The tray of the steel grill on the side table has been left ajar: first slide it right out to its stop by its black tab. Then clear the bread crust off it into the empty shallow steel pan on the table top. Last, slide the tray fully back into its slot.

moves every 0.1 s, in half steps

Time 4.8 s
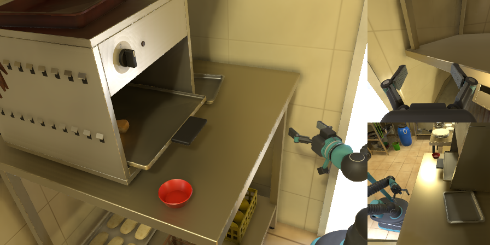C534 R584672479467507594406494468096e690666465

hold
R500494500
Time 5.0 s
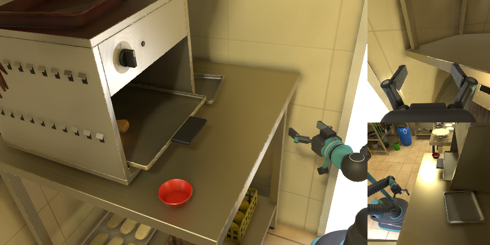C534 R584672479467507594406494468096e690666465

R500482500e500482500
R500468500e500464500
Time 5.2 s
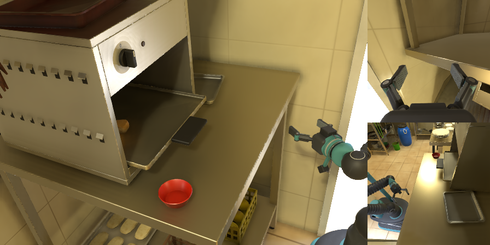C534 R584669479467507594406494468096e690665465

R500454500e500454500
R500446500e500456500
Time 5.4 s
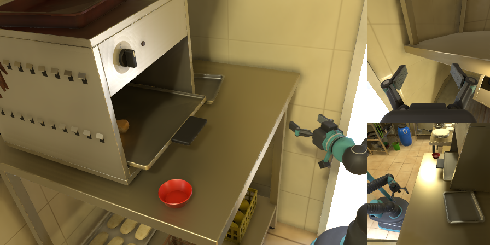C534 R584664479467507594406494468096e690660465

R500448500e500458500
R500458500e500458500
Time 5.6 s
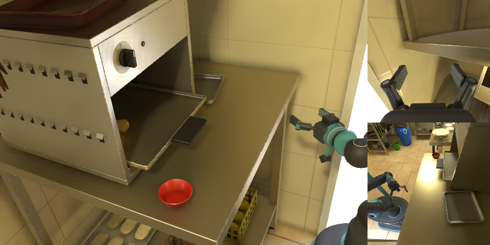C534 R584658479467507594406494468096e690655465

R500460500e500458500
R500458500e500458500
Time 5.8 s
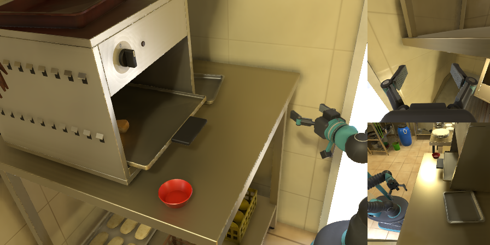C534 R584654479467507594406494468096e690651465

R500460500e500458500
R500470500e500458500
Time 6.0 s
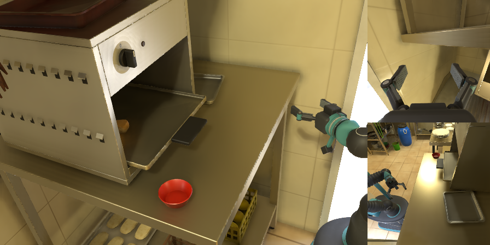C534 R584650479467507594406494468096e690646465

Re500474500
hold
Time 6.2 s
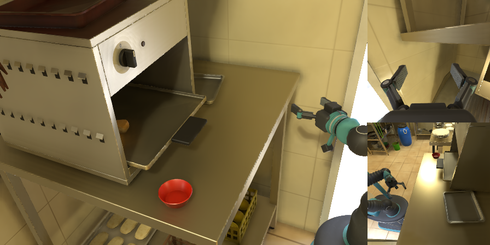C534 R584649479467507594406494468096e690643465

hold
hold
hold
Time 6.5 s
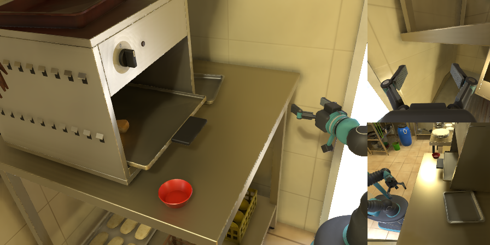C534 R584649479467507594406494468096e690643465

R489496495496496509460
R476492486493492522460
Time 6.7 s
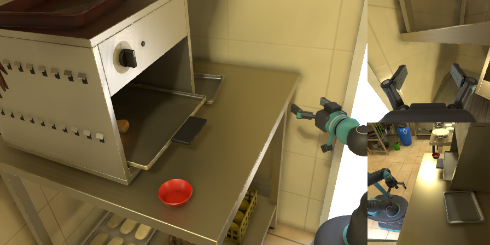C534 R583649478466507594406491467096e690643465

R457486474486484539460
R436482463479478551500
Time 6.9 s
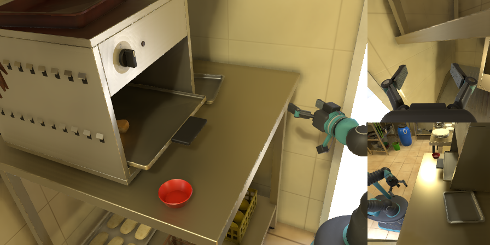C534 R579648476461506592410477463092e688642465

R423480454473474556460
R413482447469470558469
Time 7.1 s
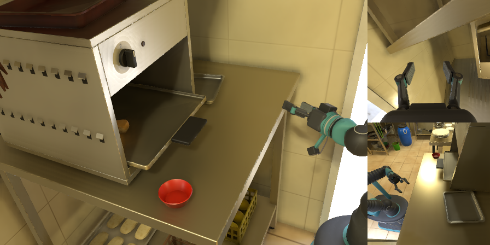C534 R571646471451506587420456459056e685640464

R409484445468470556500
R406486443467470550500
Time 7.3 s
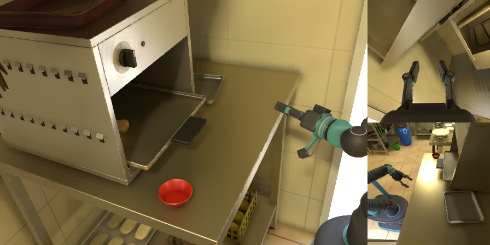C534 R561644465441505581436436458046e681638463

R406488443466470545500
R405490444465472542500
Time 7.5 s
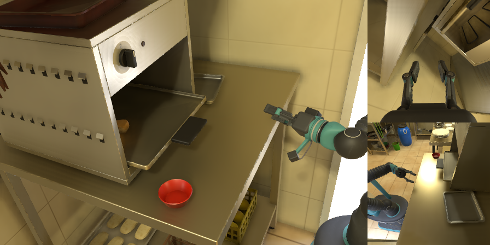C534 R551643459433504574452421461046e676636460

R405492444466474537500
R406494443465474535500
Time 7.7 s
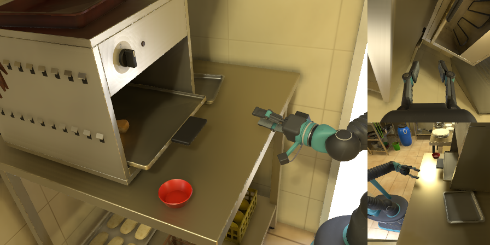C534 R541642453426503567467411468046e671634456

R407494441467474531500
R406496443467476528500
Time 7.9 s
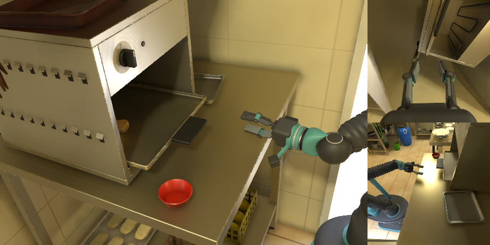C534 R531641447420502560481405477046e665632453

R409498445467478524500
R416498449471480522500
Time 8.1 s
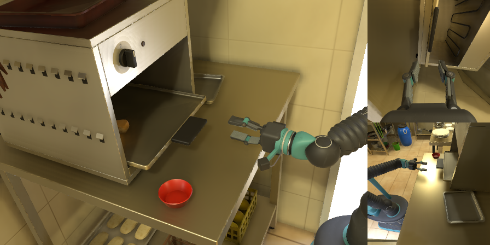C534 R521641441415502553491401488046e658631450

R437498461477484516500
R457500474486490510500
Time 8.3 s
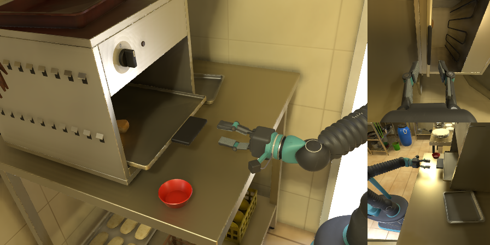C534 R514641437413501548497400497046e653630447

R481500490492494504500
R493500496
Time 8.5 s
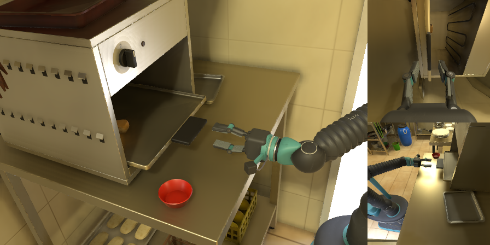C534 R511641435412501547499400500046e651630446

hold
R500500500
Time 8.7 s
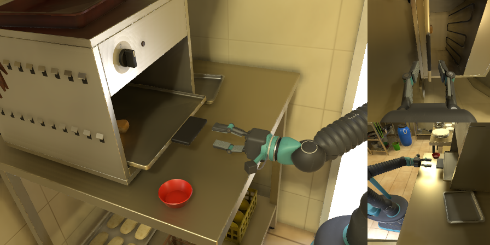C534 R511641435411501546499400500046e651630446

hold
R495500504
R487498506
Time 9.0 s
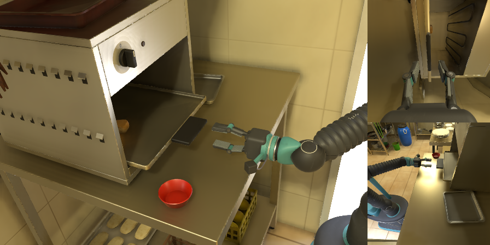C534 R511641435411500546499400500046e651630446

R471498512
R452498519
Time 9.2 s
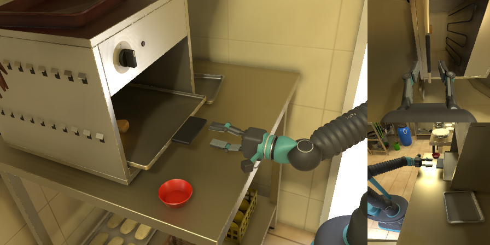C534 R508641436411501546499400500046e649629445

R440500525
R438500529
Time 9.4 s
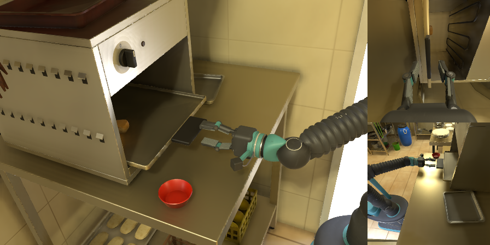C534 R502641439411501546499400500046e644629443

R449500526502500501460
R466500518502500501460
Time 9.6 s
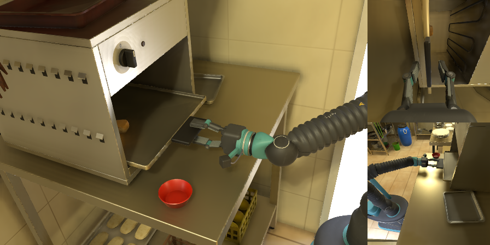C534 R496641442411500546499400500046e640629442

R482500510499500502460
R492498504499500502460
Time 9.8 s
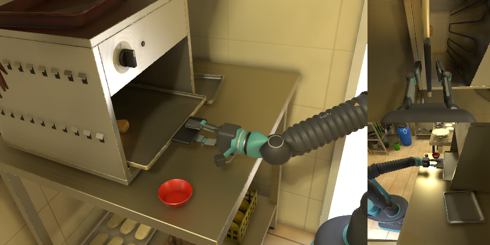C534 R494641443411500546500400500026e638629441

hold
hold
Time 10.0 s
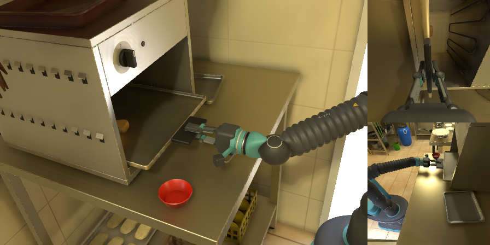C534 R493641443411500546500400500012e637629441

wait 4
R503496499
hold
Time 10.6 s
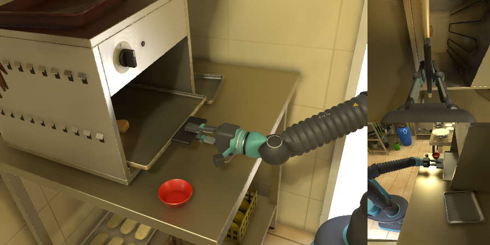C534 R493641443411500546500400500012e638629441

hold
R512498493
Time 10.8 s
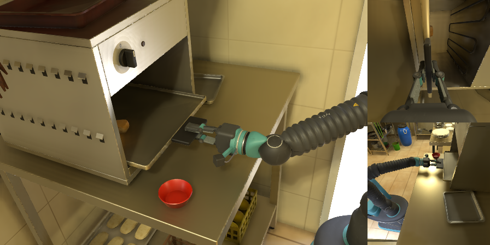C534 R494641443411500546500400500012e638629441

R525498488
R547498476
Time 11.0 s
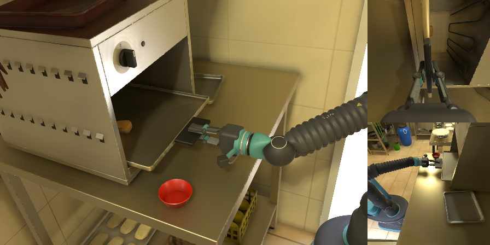C534 R497641441411500546500400500012e639629442

R565498466
R582498459
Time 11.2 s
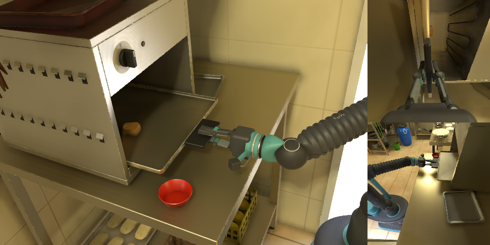C534 R505641437411500547500400500012e644629443

R590498454
R592498451
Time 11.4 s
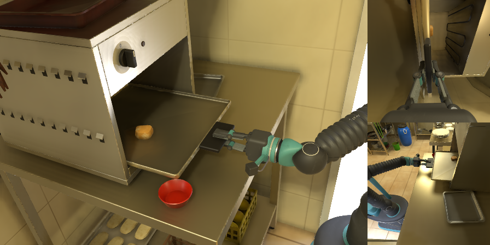C534 R514641432412500547500400500012e651630446

R591498452
R587498455
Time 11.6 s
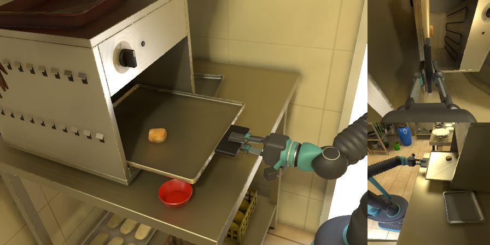C534 R524641427412500547500400500012e655630450

R581498457
R565498466
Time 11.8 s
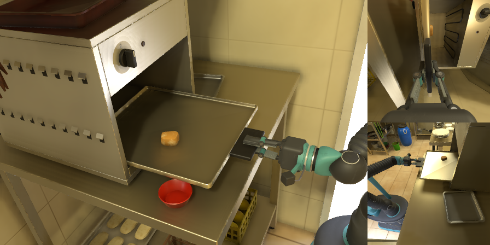C534 R532641423412500547500400500012e658631455

R547498476
R533498483
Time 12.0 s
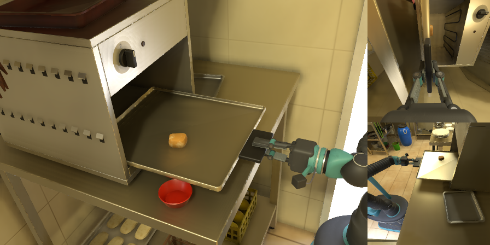C534 R537641421412500547500400500012e659631457

R522498488
R512498493
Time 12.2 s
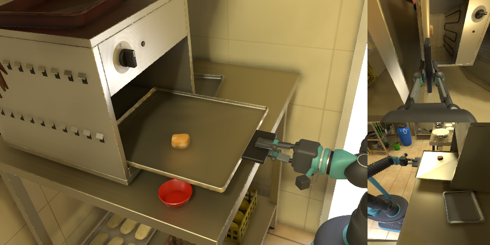C534 R538641420412500547500400500012e659632458

hold
R509498497
hold
hold
R509498497500498500518
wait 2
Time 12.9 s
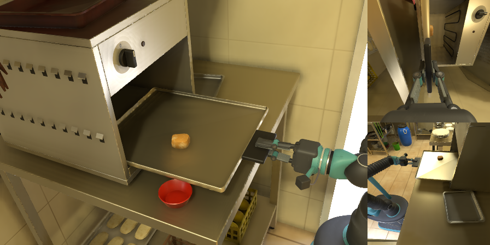C534 R538641420412500547500400500012e660632458

R511498495
hold
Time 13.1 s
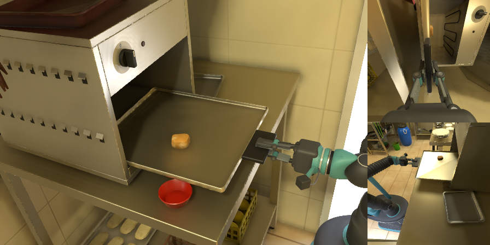C534 R539640420412500547500400500016e660632459

hold
hold
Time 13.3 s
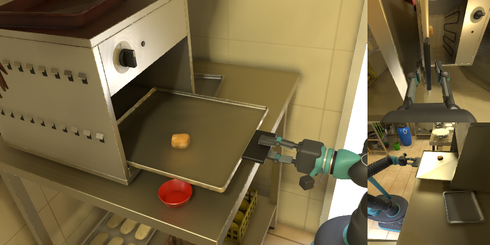C534 R539640419411500546500400500030e660632459

hold
R505502496498500499516
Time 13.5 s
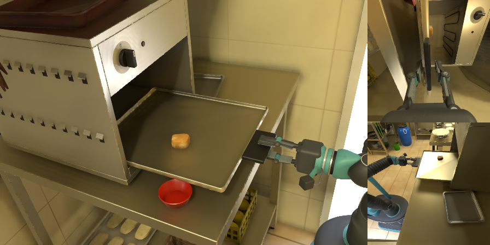C534 R539641419411500546500400500032e660632459

R519502489492502497500
R533490479479506496527
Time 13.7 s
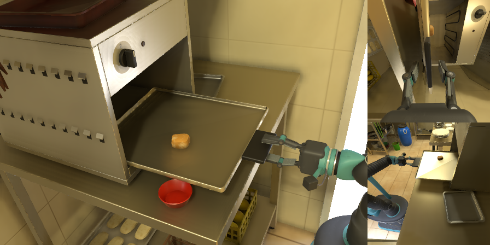C534 R542641418412503547499400504048e660632460

R544472469464512493500
R531450470454514489500
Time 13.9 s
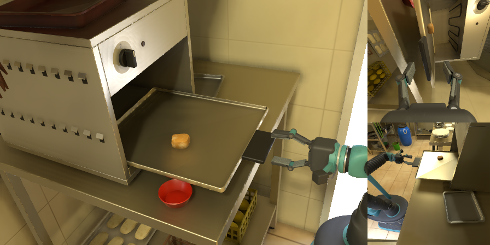C534 R547637414414513550496402519065e658632460

R500426481450514489500
R463424497447516486500
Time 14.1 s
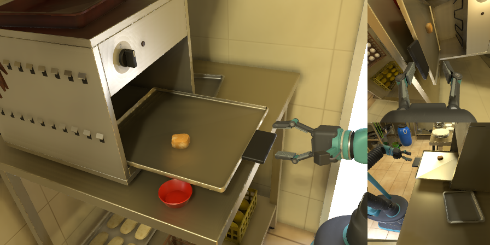C534 R545628413418526551493408537065e655631458

R437444511444518487500
R419468521443518489500
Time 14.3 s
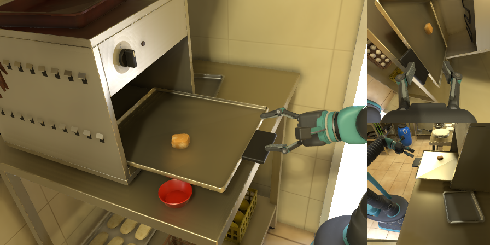C534 R538624414423541549492418557065e651630451

R410488527443516489500
R404502530443516489500
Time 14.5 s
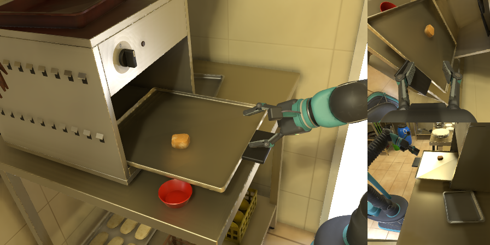C534 R528623417428555543492432573065e645629444

R400506532443516489500
R398508531443516489500
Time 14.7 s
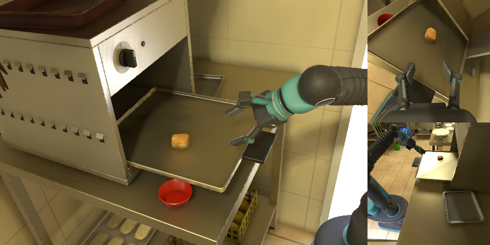C534 R517624421434566534494450586065e636630439

R400506532443516489500
R403506532446516488500
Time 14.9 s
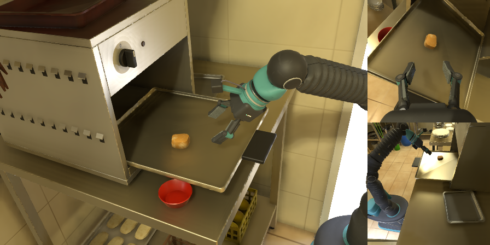C534 R507624424439576523498469595065e623631436

R409506529450514489500
R422506523456512490500
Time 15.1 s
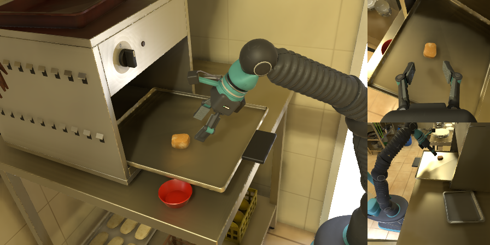C534 R497625427443582512502487599065e609635435

R443504518467510495500
R463502512479506496500
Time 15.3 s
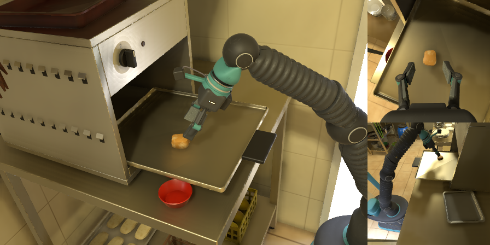C534 R492625429445584505505498600065e597640436

R485498505
hold
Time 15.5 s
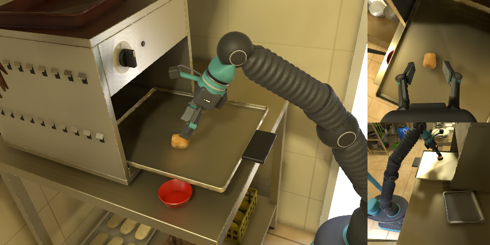C534 R491625429446584503506500600065e591643436

hold
hold
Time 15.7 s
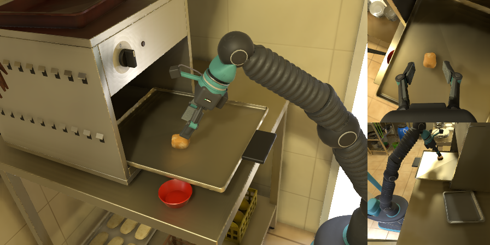C534 R491625429446584503506500600065e591643436

hold
R500500500
hold
R500502500
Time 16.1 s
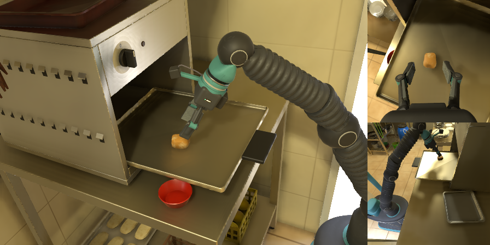C534 R491625429446584503506500600065e591643436

hold
hold
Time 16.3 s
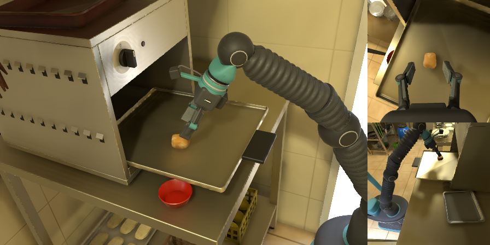C534 R491626429446584503506500600065e592643436

R496510502
R493522503
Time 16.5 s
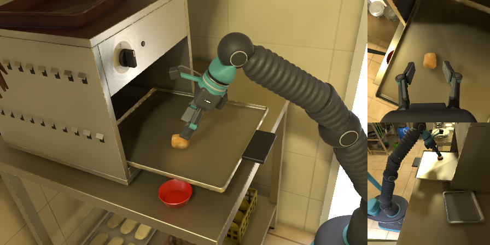C534 R490626429446584503506500600065e593642436

R488538504
R485546505499502502460
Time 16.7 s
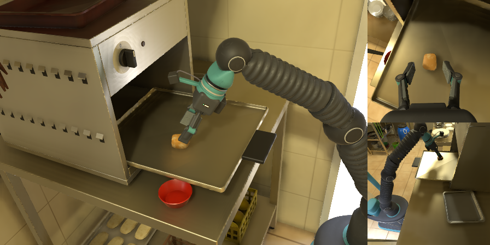C534 R489630429446584503506500600065e596641437

R487542506499502502460
R492528504500500500460
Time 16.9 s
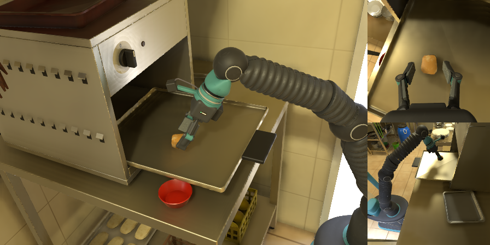C534 R488635430446584504507500600065e600639438

R496514502
hold
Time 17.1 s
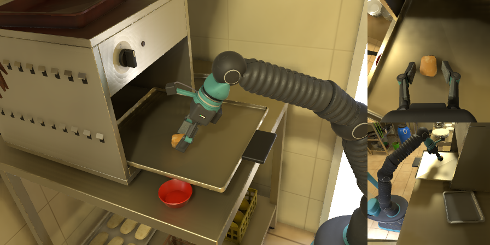C534 R487637430446584504506500600054e600639438

R500500500500500500460
R500500500500500500460
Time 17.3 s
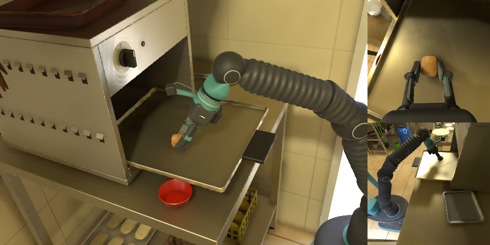C534 R487637430446584504506500600038e600639438

hold
hold
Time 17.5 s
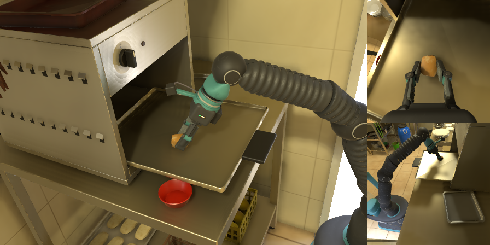C534 R487637430446584504506500600037e600639438

hold
R508484503500502500500
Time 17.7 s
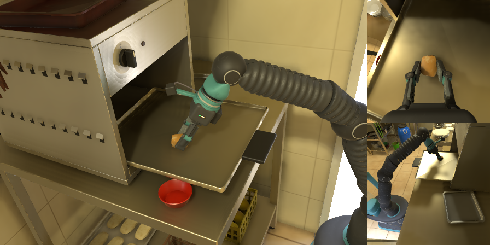C534 R487637430446584504506500600037e600639438

R519466508500504500500
R535444523500508500500
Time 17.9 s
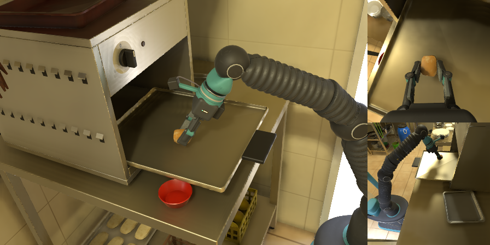C534 R490632431446584505508500600037e600639438

R545434541498512499500
R545448570499514497500
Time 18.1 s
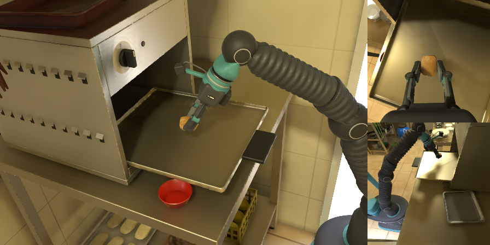C534 R495625436446584506513501599037e599639439

R538474595501514498500
R536490610501514498500
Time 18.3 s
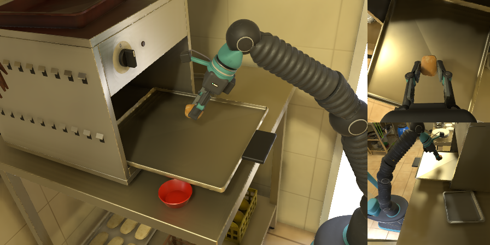C534 R499623447447584509518500598037e601638442

R534496611499514497500
R530500611499516497500
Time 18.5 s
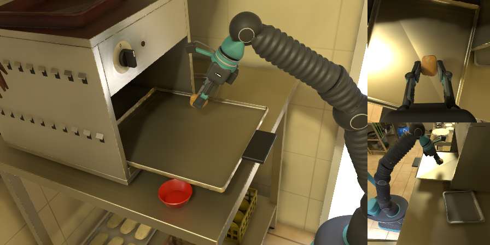C534 R502623459449585511523501597037e604637445

R530500611501516498500
R530500611501514498500
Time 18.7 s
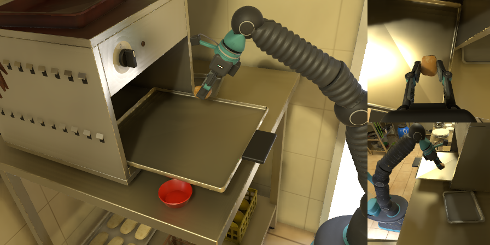C534 R505623471450585514528501596037e606636449

R530500611501514498500
R530500611501516498500
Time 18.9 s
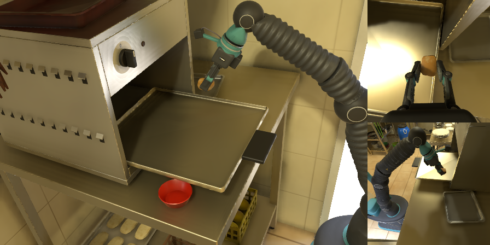C534 R508623483451586517533500594037e607636452

R530500611501516498500
R530502611501514498500
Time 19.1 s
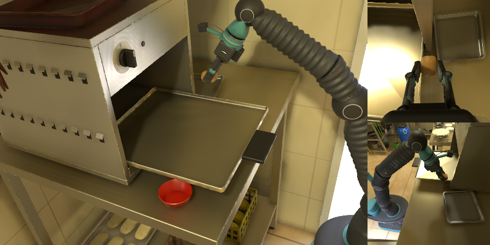C534 R511623495453586519538500592037e607636456

R527502611501514498500
R517512609501514498500
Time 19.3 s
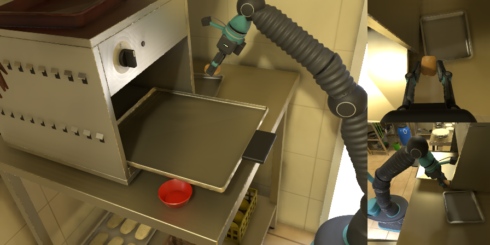C534 R514623506454586521543500590037e606638461

R497530606499514497500
R472550589501512498500
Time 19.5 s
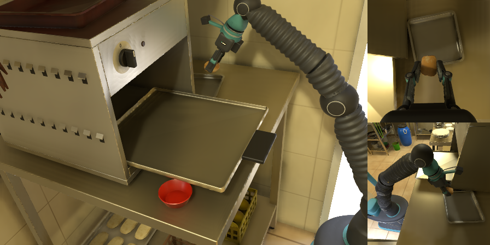C534 R513627517456587523547500588037e603640466

R451566571500510500500
R440572554500506500500
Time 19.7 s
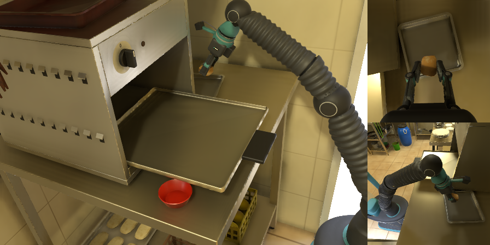C534 R508635524457587524550500587037e599643470

R438572543500504500500
R450556529502504501500
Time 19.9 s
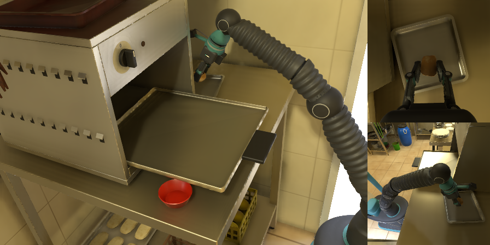C534 R501643529457587525551500586037e595646472

R466536518
R483516508
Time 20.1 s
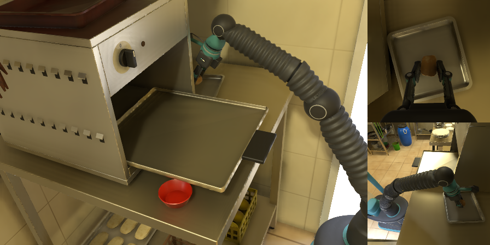C534 R498646530457587526551500586037e593647473

R493506503500500500500
hold
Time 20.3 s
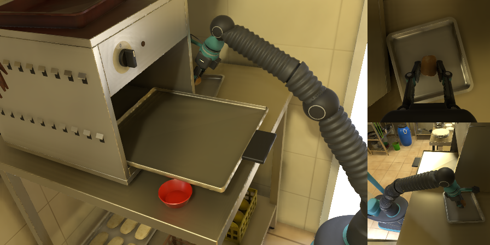C534 R498646530457587526551500586037e593647473

R501498498
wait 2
R497512501
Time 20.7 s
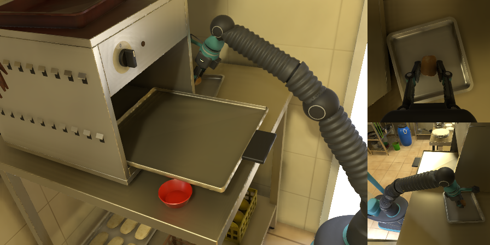C534 R498646530457587526551500586037e593647473

R495524504
R492528504
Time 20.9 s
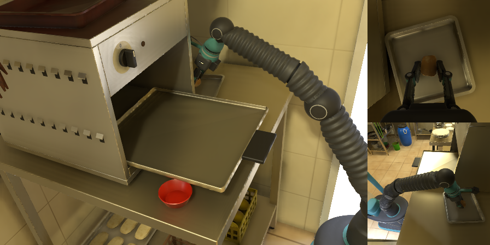C534 R498648531457587526551500586037e594646473

R492524504500500500516
R496516502
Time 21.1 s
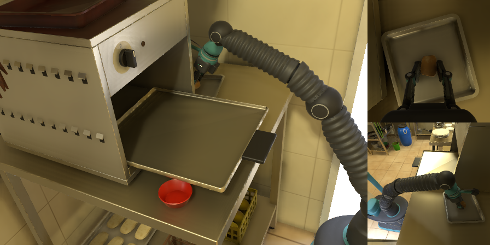C534 R497651531457587526551500586037e595646472

hold
hold
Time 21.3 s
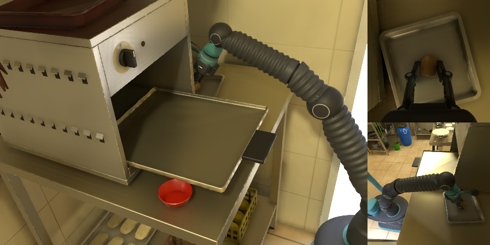C534 R497652531457587526551500586041e595646472

hold
hold
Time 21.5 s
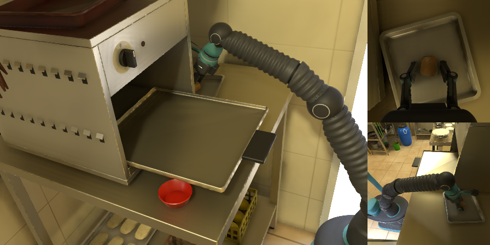C534 R497652531457587526551500586053e595646472

hold
hold
R508486496
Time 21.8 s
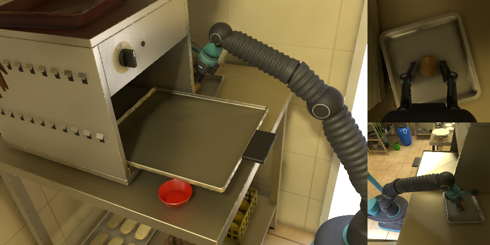C534 R497652531457587526551500586053e595646472

R518470488
R534446474
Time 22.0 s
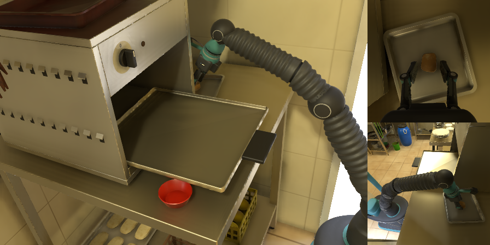C534 R499647529457587526551500586053e596645471

R545432460499500497500
R550432439498500496500
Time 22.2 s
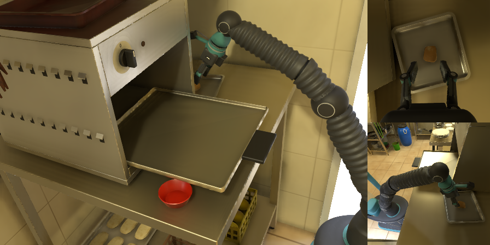C534 R504640524458587526551500586053e598644470

R545444422496498495500
R540456407497498493500
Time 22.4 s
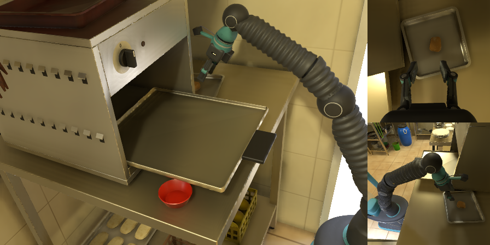C534 R509634515459588524551500586053e600641466

R534468401497498493500
R532474397497498493500
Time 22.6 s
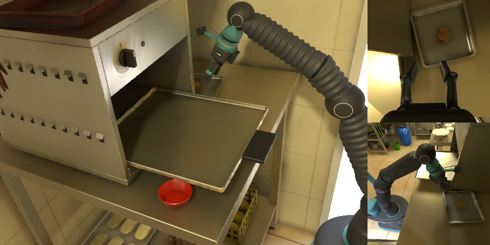C534 R513631504461589523550499586053e604638461

R537478397496498492497
R538484396494498494500
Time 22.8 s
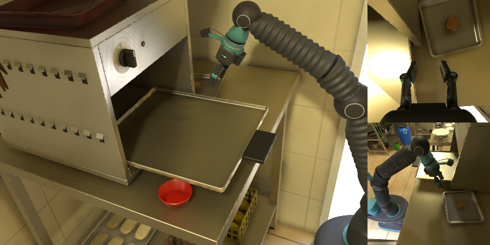C534 R516629493463590522550499587053e609636456

R541488398496498495500
R544492397496498495500
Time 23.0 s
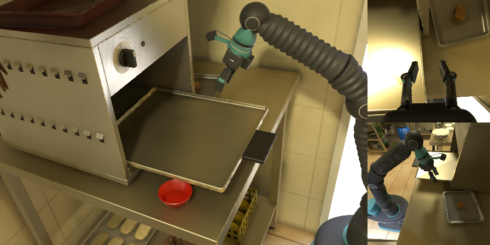C534 R521628482464591521549499587050e615634451

R545496398496498495500
R547500399496498495500
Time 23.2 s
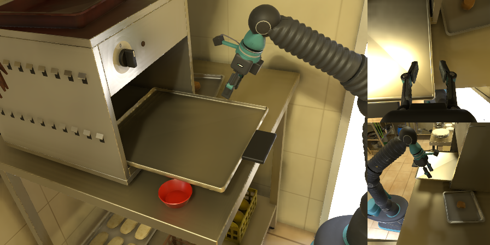C534 R526628472465592520549499587050e621632447

R549504400496498495500
R551506402496498495500
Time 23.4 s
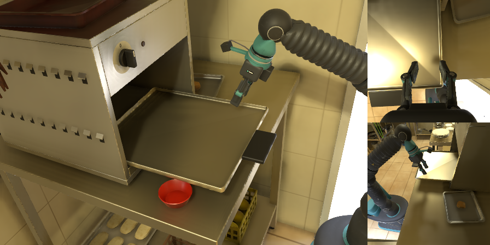C534 R531628461467592519548499588050e627630444

R551506402496498495500
R551508402496498495500
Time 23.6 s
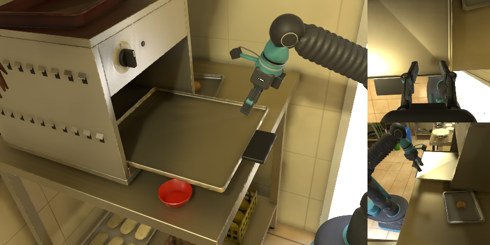C534 R536629450468593518548499588050e633630443

R551510402
R551512402496498495500
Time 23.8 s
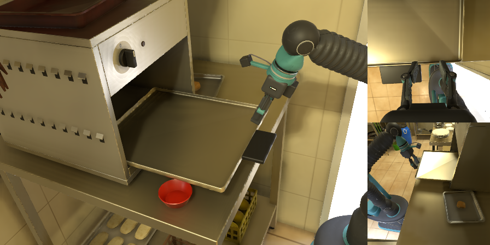C534 R542630440469593518548499588050e638629442

R552512400
R551512402496498495500
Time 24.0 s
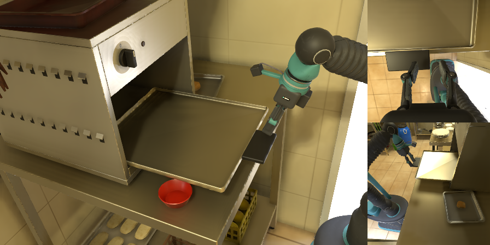C534 R547631429470594517547499588050e642629443

R544516407
R517532427495498497500
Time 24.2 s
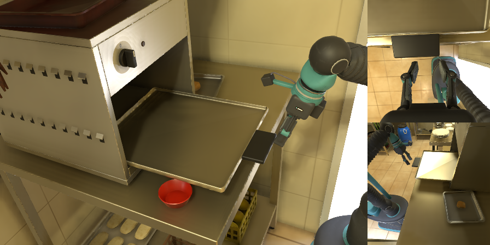C534 R552633420471594516547499588050e644629443

R490544450
R473544475
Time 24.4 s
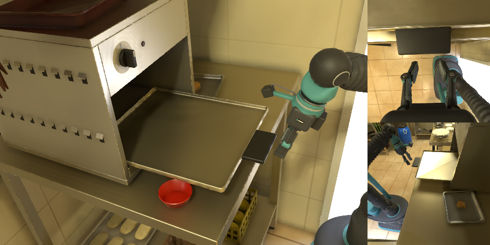C534 R550639416471595515546500589050e644629443

R472532491498500499500
R483516501
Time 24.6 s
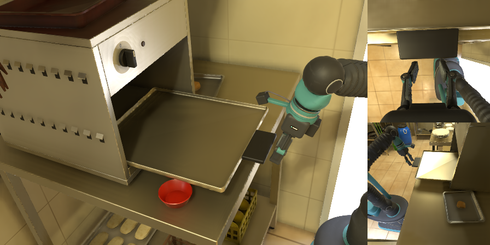C534 R547641415472595515546500589050e642629443

hold
hold
R500500500
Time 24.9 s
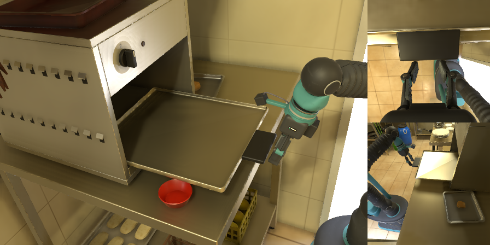C534 R547642415472595515546500589050e642629442

hold
R496500502
R487500508
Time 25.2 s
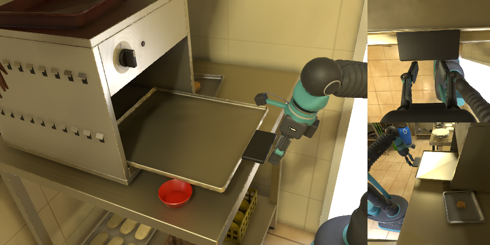C534 R546642415472595515546500589050e642629442

R471500515502500501500
R456500524502500504500
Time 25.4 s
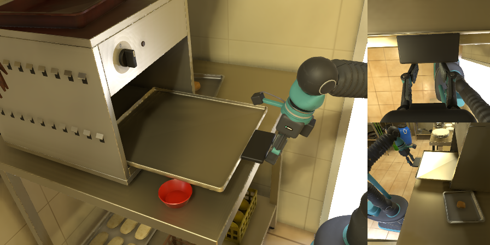C534 R544642417472595515546500589050e640629442

R436500532502500504500
R419500543504500505500
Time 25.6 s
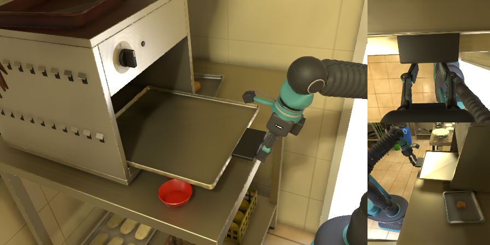C534 R538642420470594516546500589050e636629440

R406500548503500507500
R402500550504500508500
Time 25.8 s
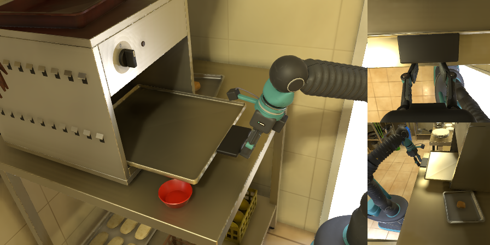C534 R528642425469593516546500589050e629630439

R401502552504500508500
R400502554504500508500
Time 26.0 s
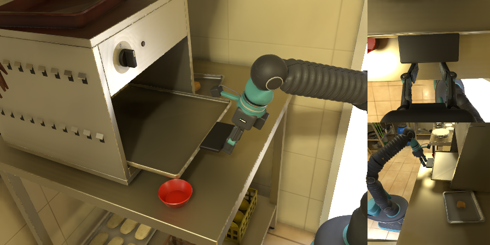C534 R517642430466592518546500589050e621632438

R401502552504500508500
R404500552504500508500
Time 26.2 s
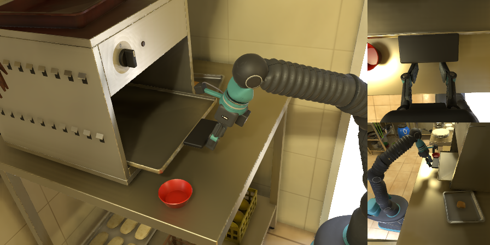C534 R507642436464591519546500589050e612634438

R412500547504500508500
R423500540503500507500
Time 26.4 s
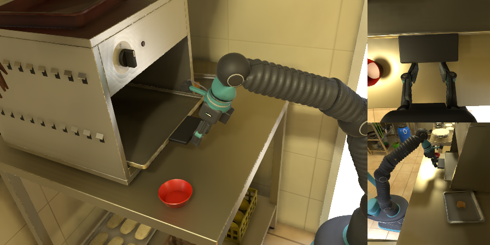C534 R497642441462590520546500589050e602638438

R441500531501500506500
R456500524502500504500
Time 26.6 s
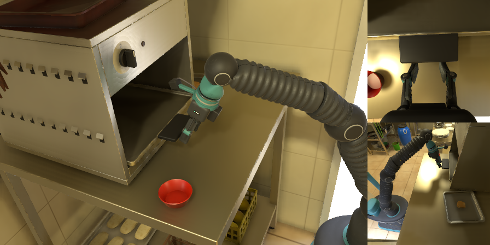C534 R490642445461590520546500589050e595641439

R469500518
R477500513
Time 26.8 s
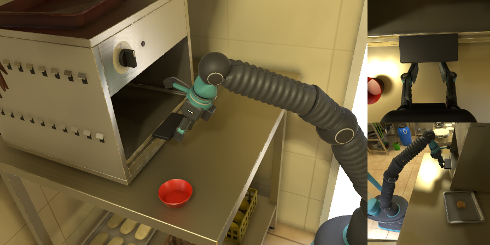C534 R487642446460589521546500589050e591643439

R485500509
hold
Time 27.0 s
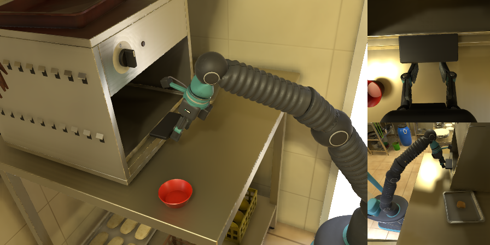C534 R486642447460589521546500589050e588645440

hold
R508500496501500503540
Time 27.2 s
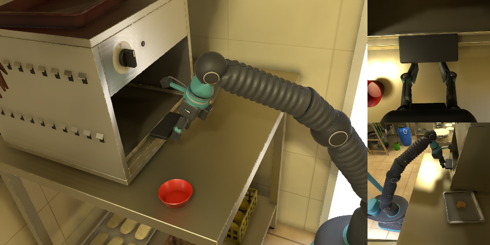C534 R486642447460589521546500589050e588645440

R525500488501500503540
R554494473500500500540
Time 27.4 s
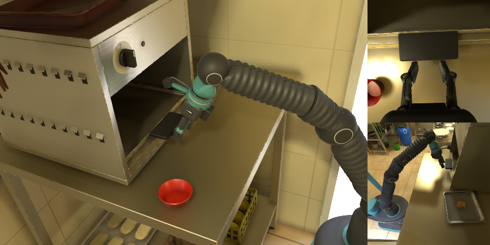C534 R488642446459589521547500589050e593642439

R574490460500500500540
R585480455500500500540
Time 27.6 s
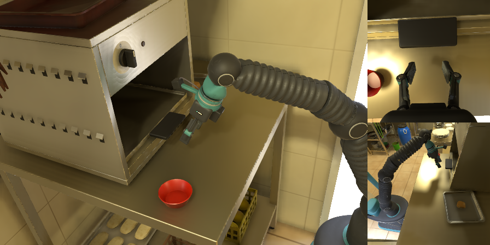C534 R495641442460589522547500588071e602638439

R582476459500500500525
R561480469
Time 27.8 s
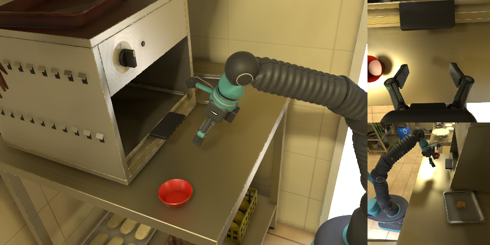C534 R504639438459589522547500588090e611634438

R540486479
R517496489
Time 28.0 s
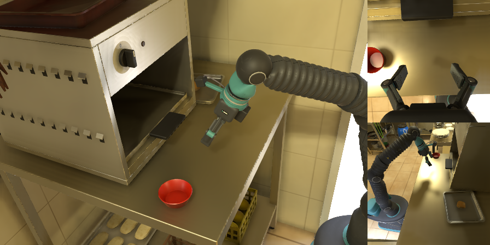C534 R508637435459589522547500588096e615633438

R507498497
hold
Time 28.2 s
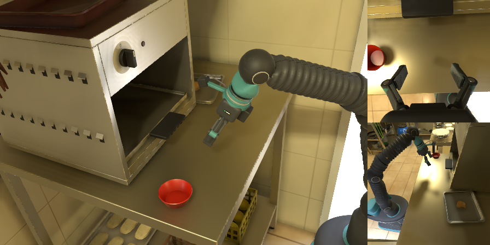C534 R509637435459589522547500588096e616633438

hold
hold
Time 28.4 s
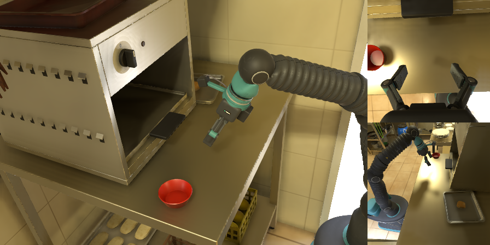C534 R509637435459589522547500588096e615633438

hold
hold
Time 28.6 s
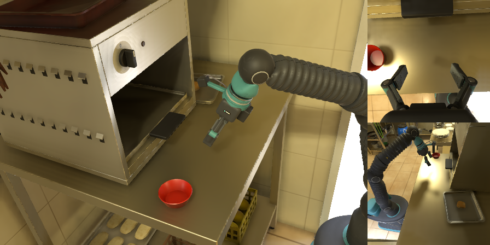C534 R509637435459589522547500588096e615633438

hold
hold
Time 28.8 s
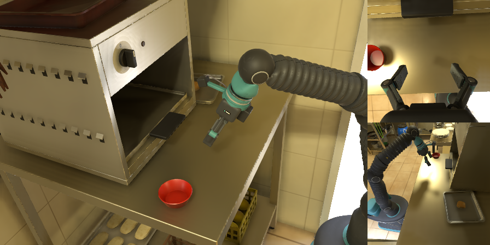C534 R509637435460589522547500588096e615633438

hold
hold
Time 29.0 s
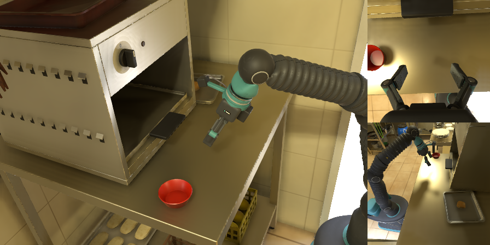C534 R509637435460589522547500588096e615633438

done
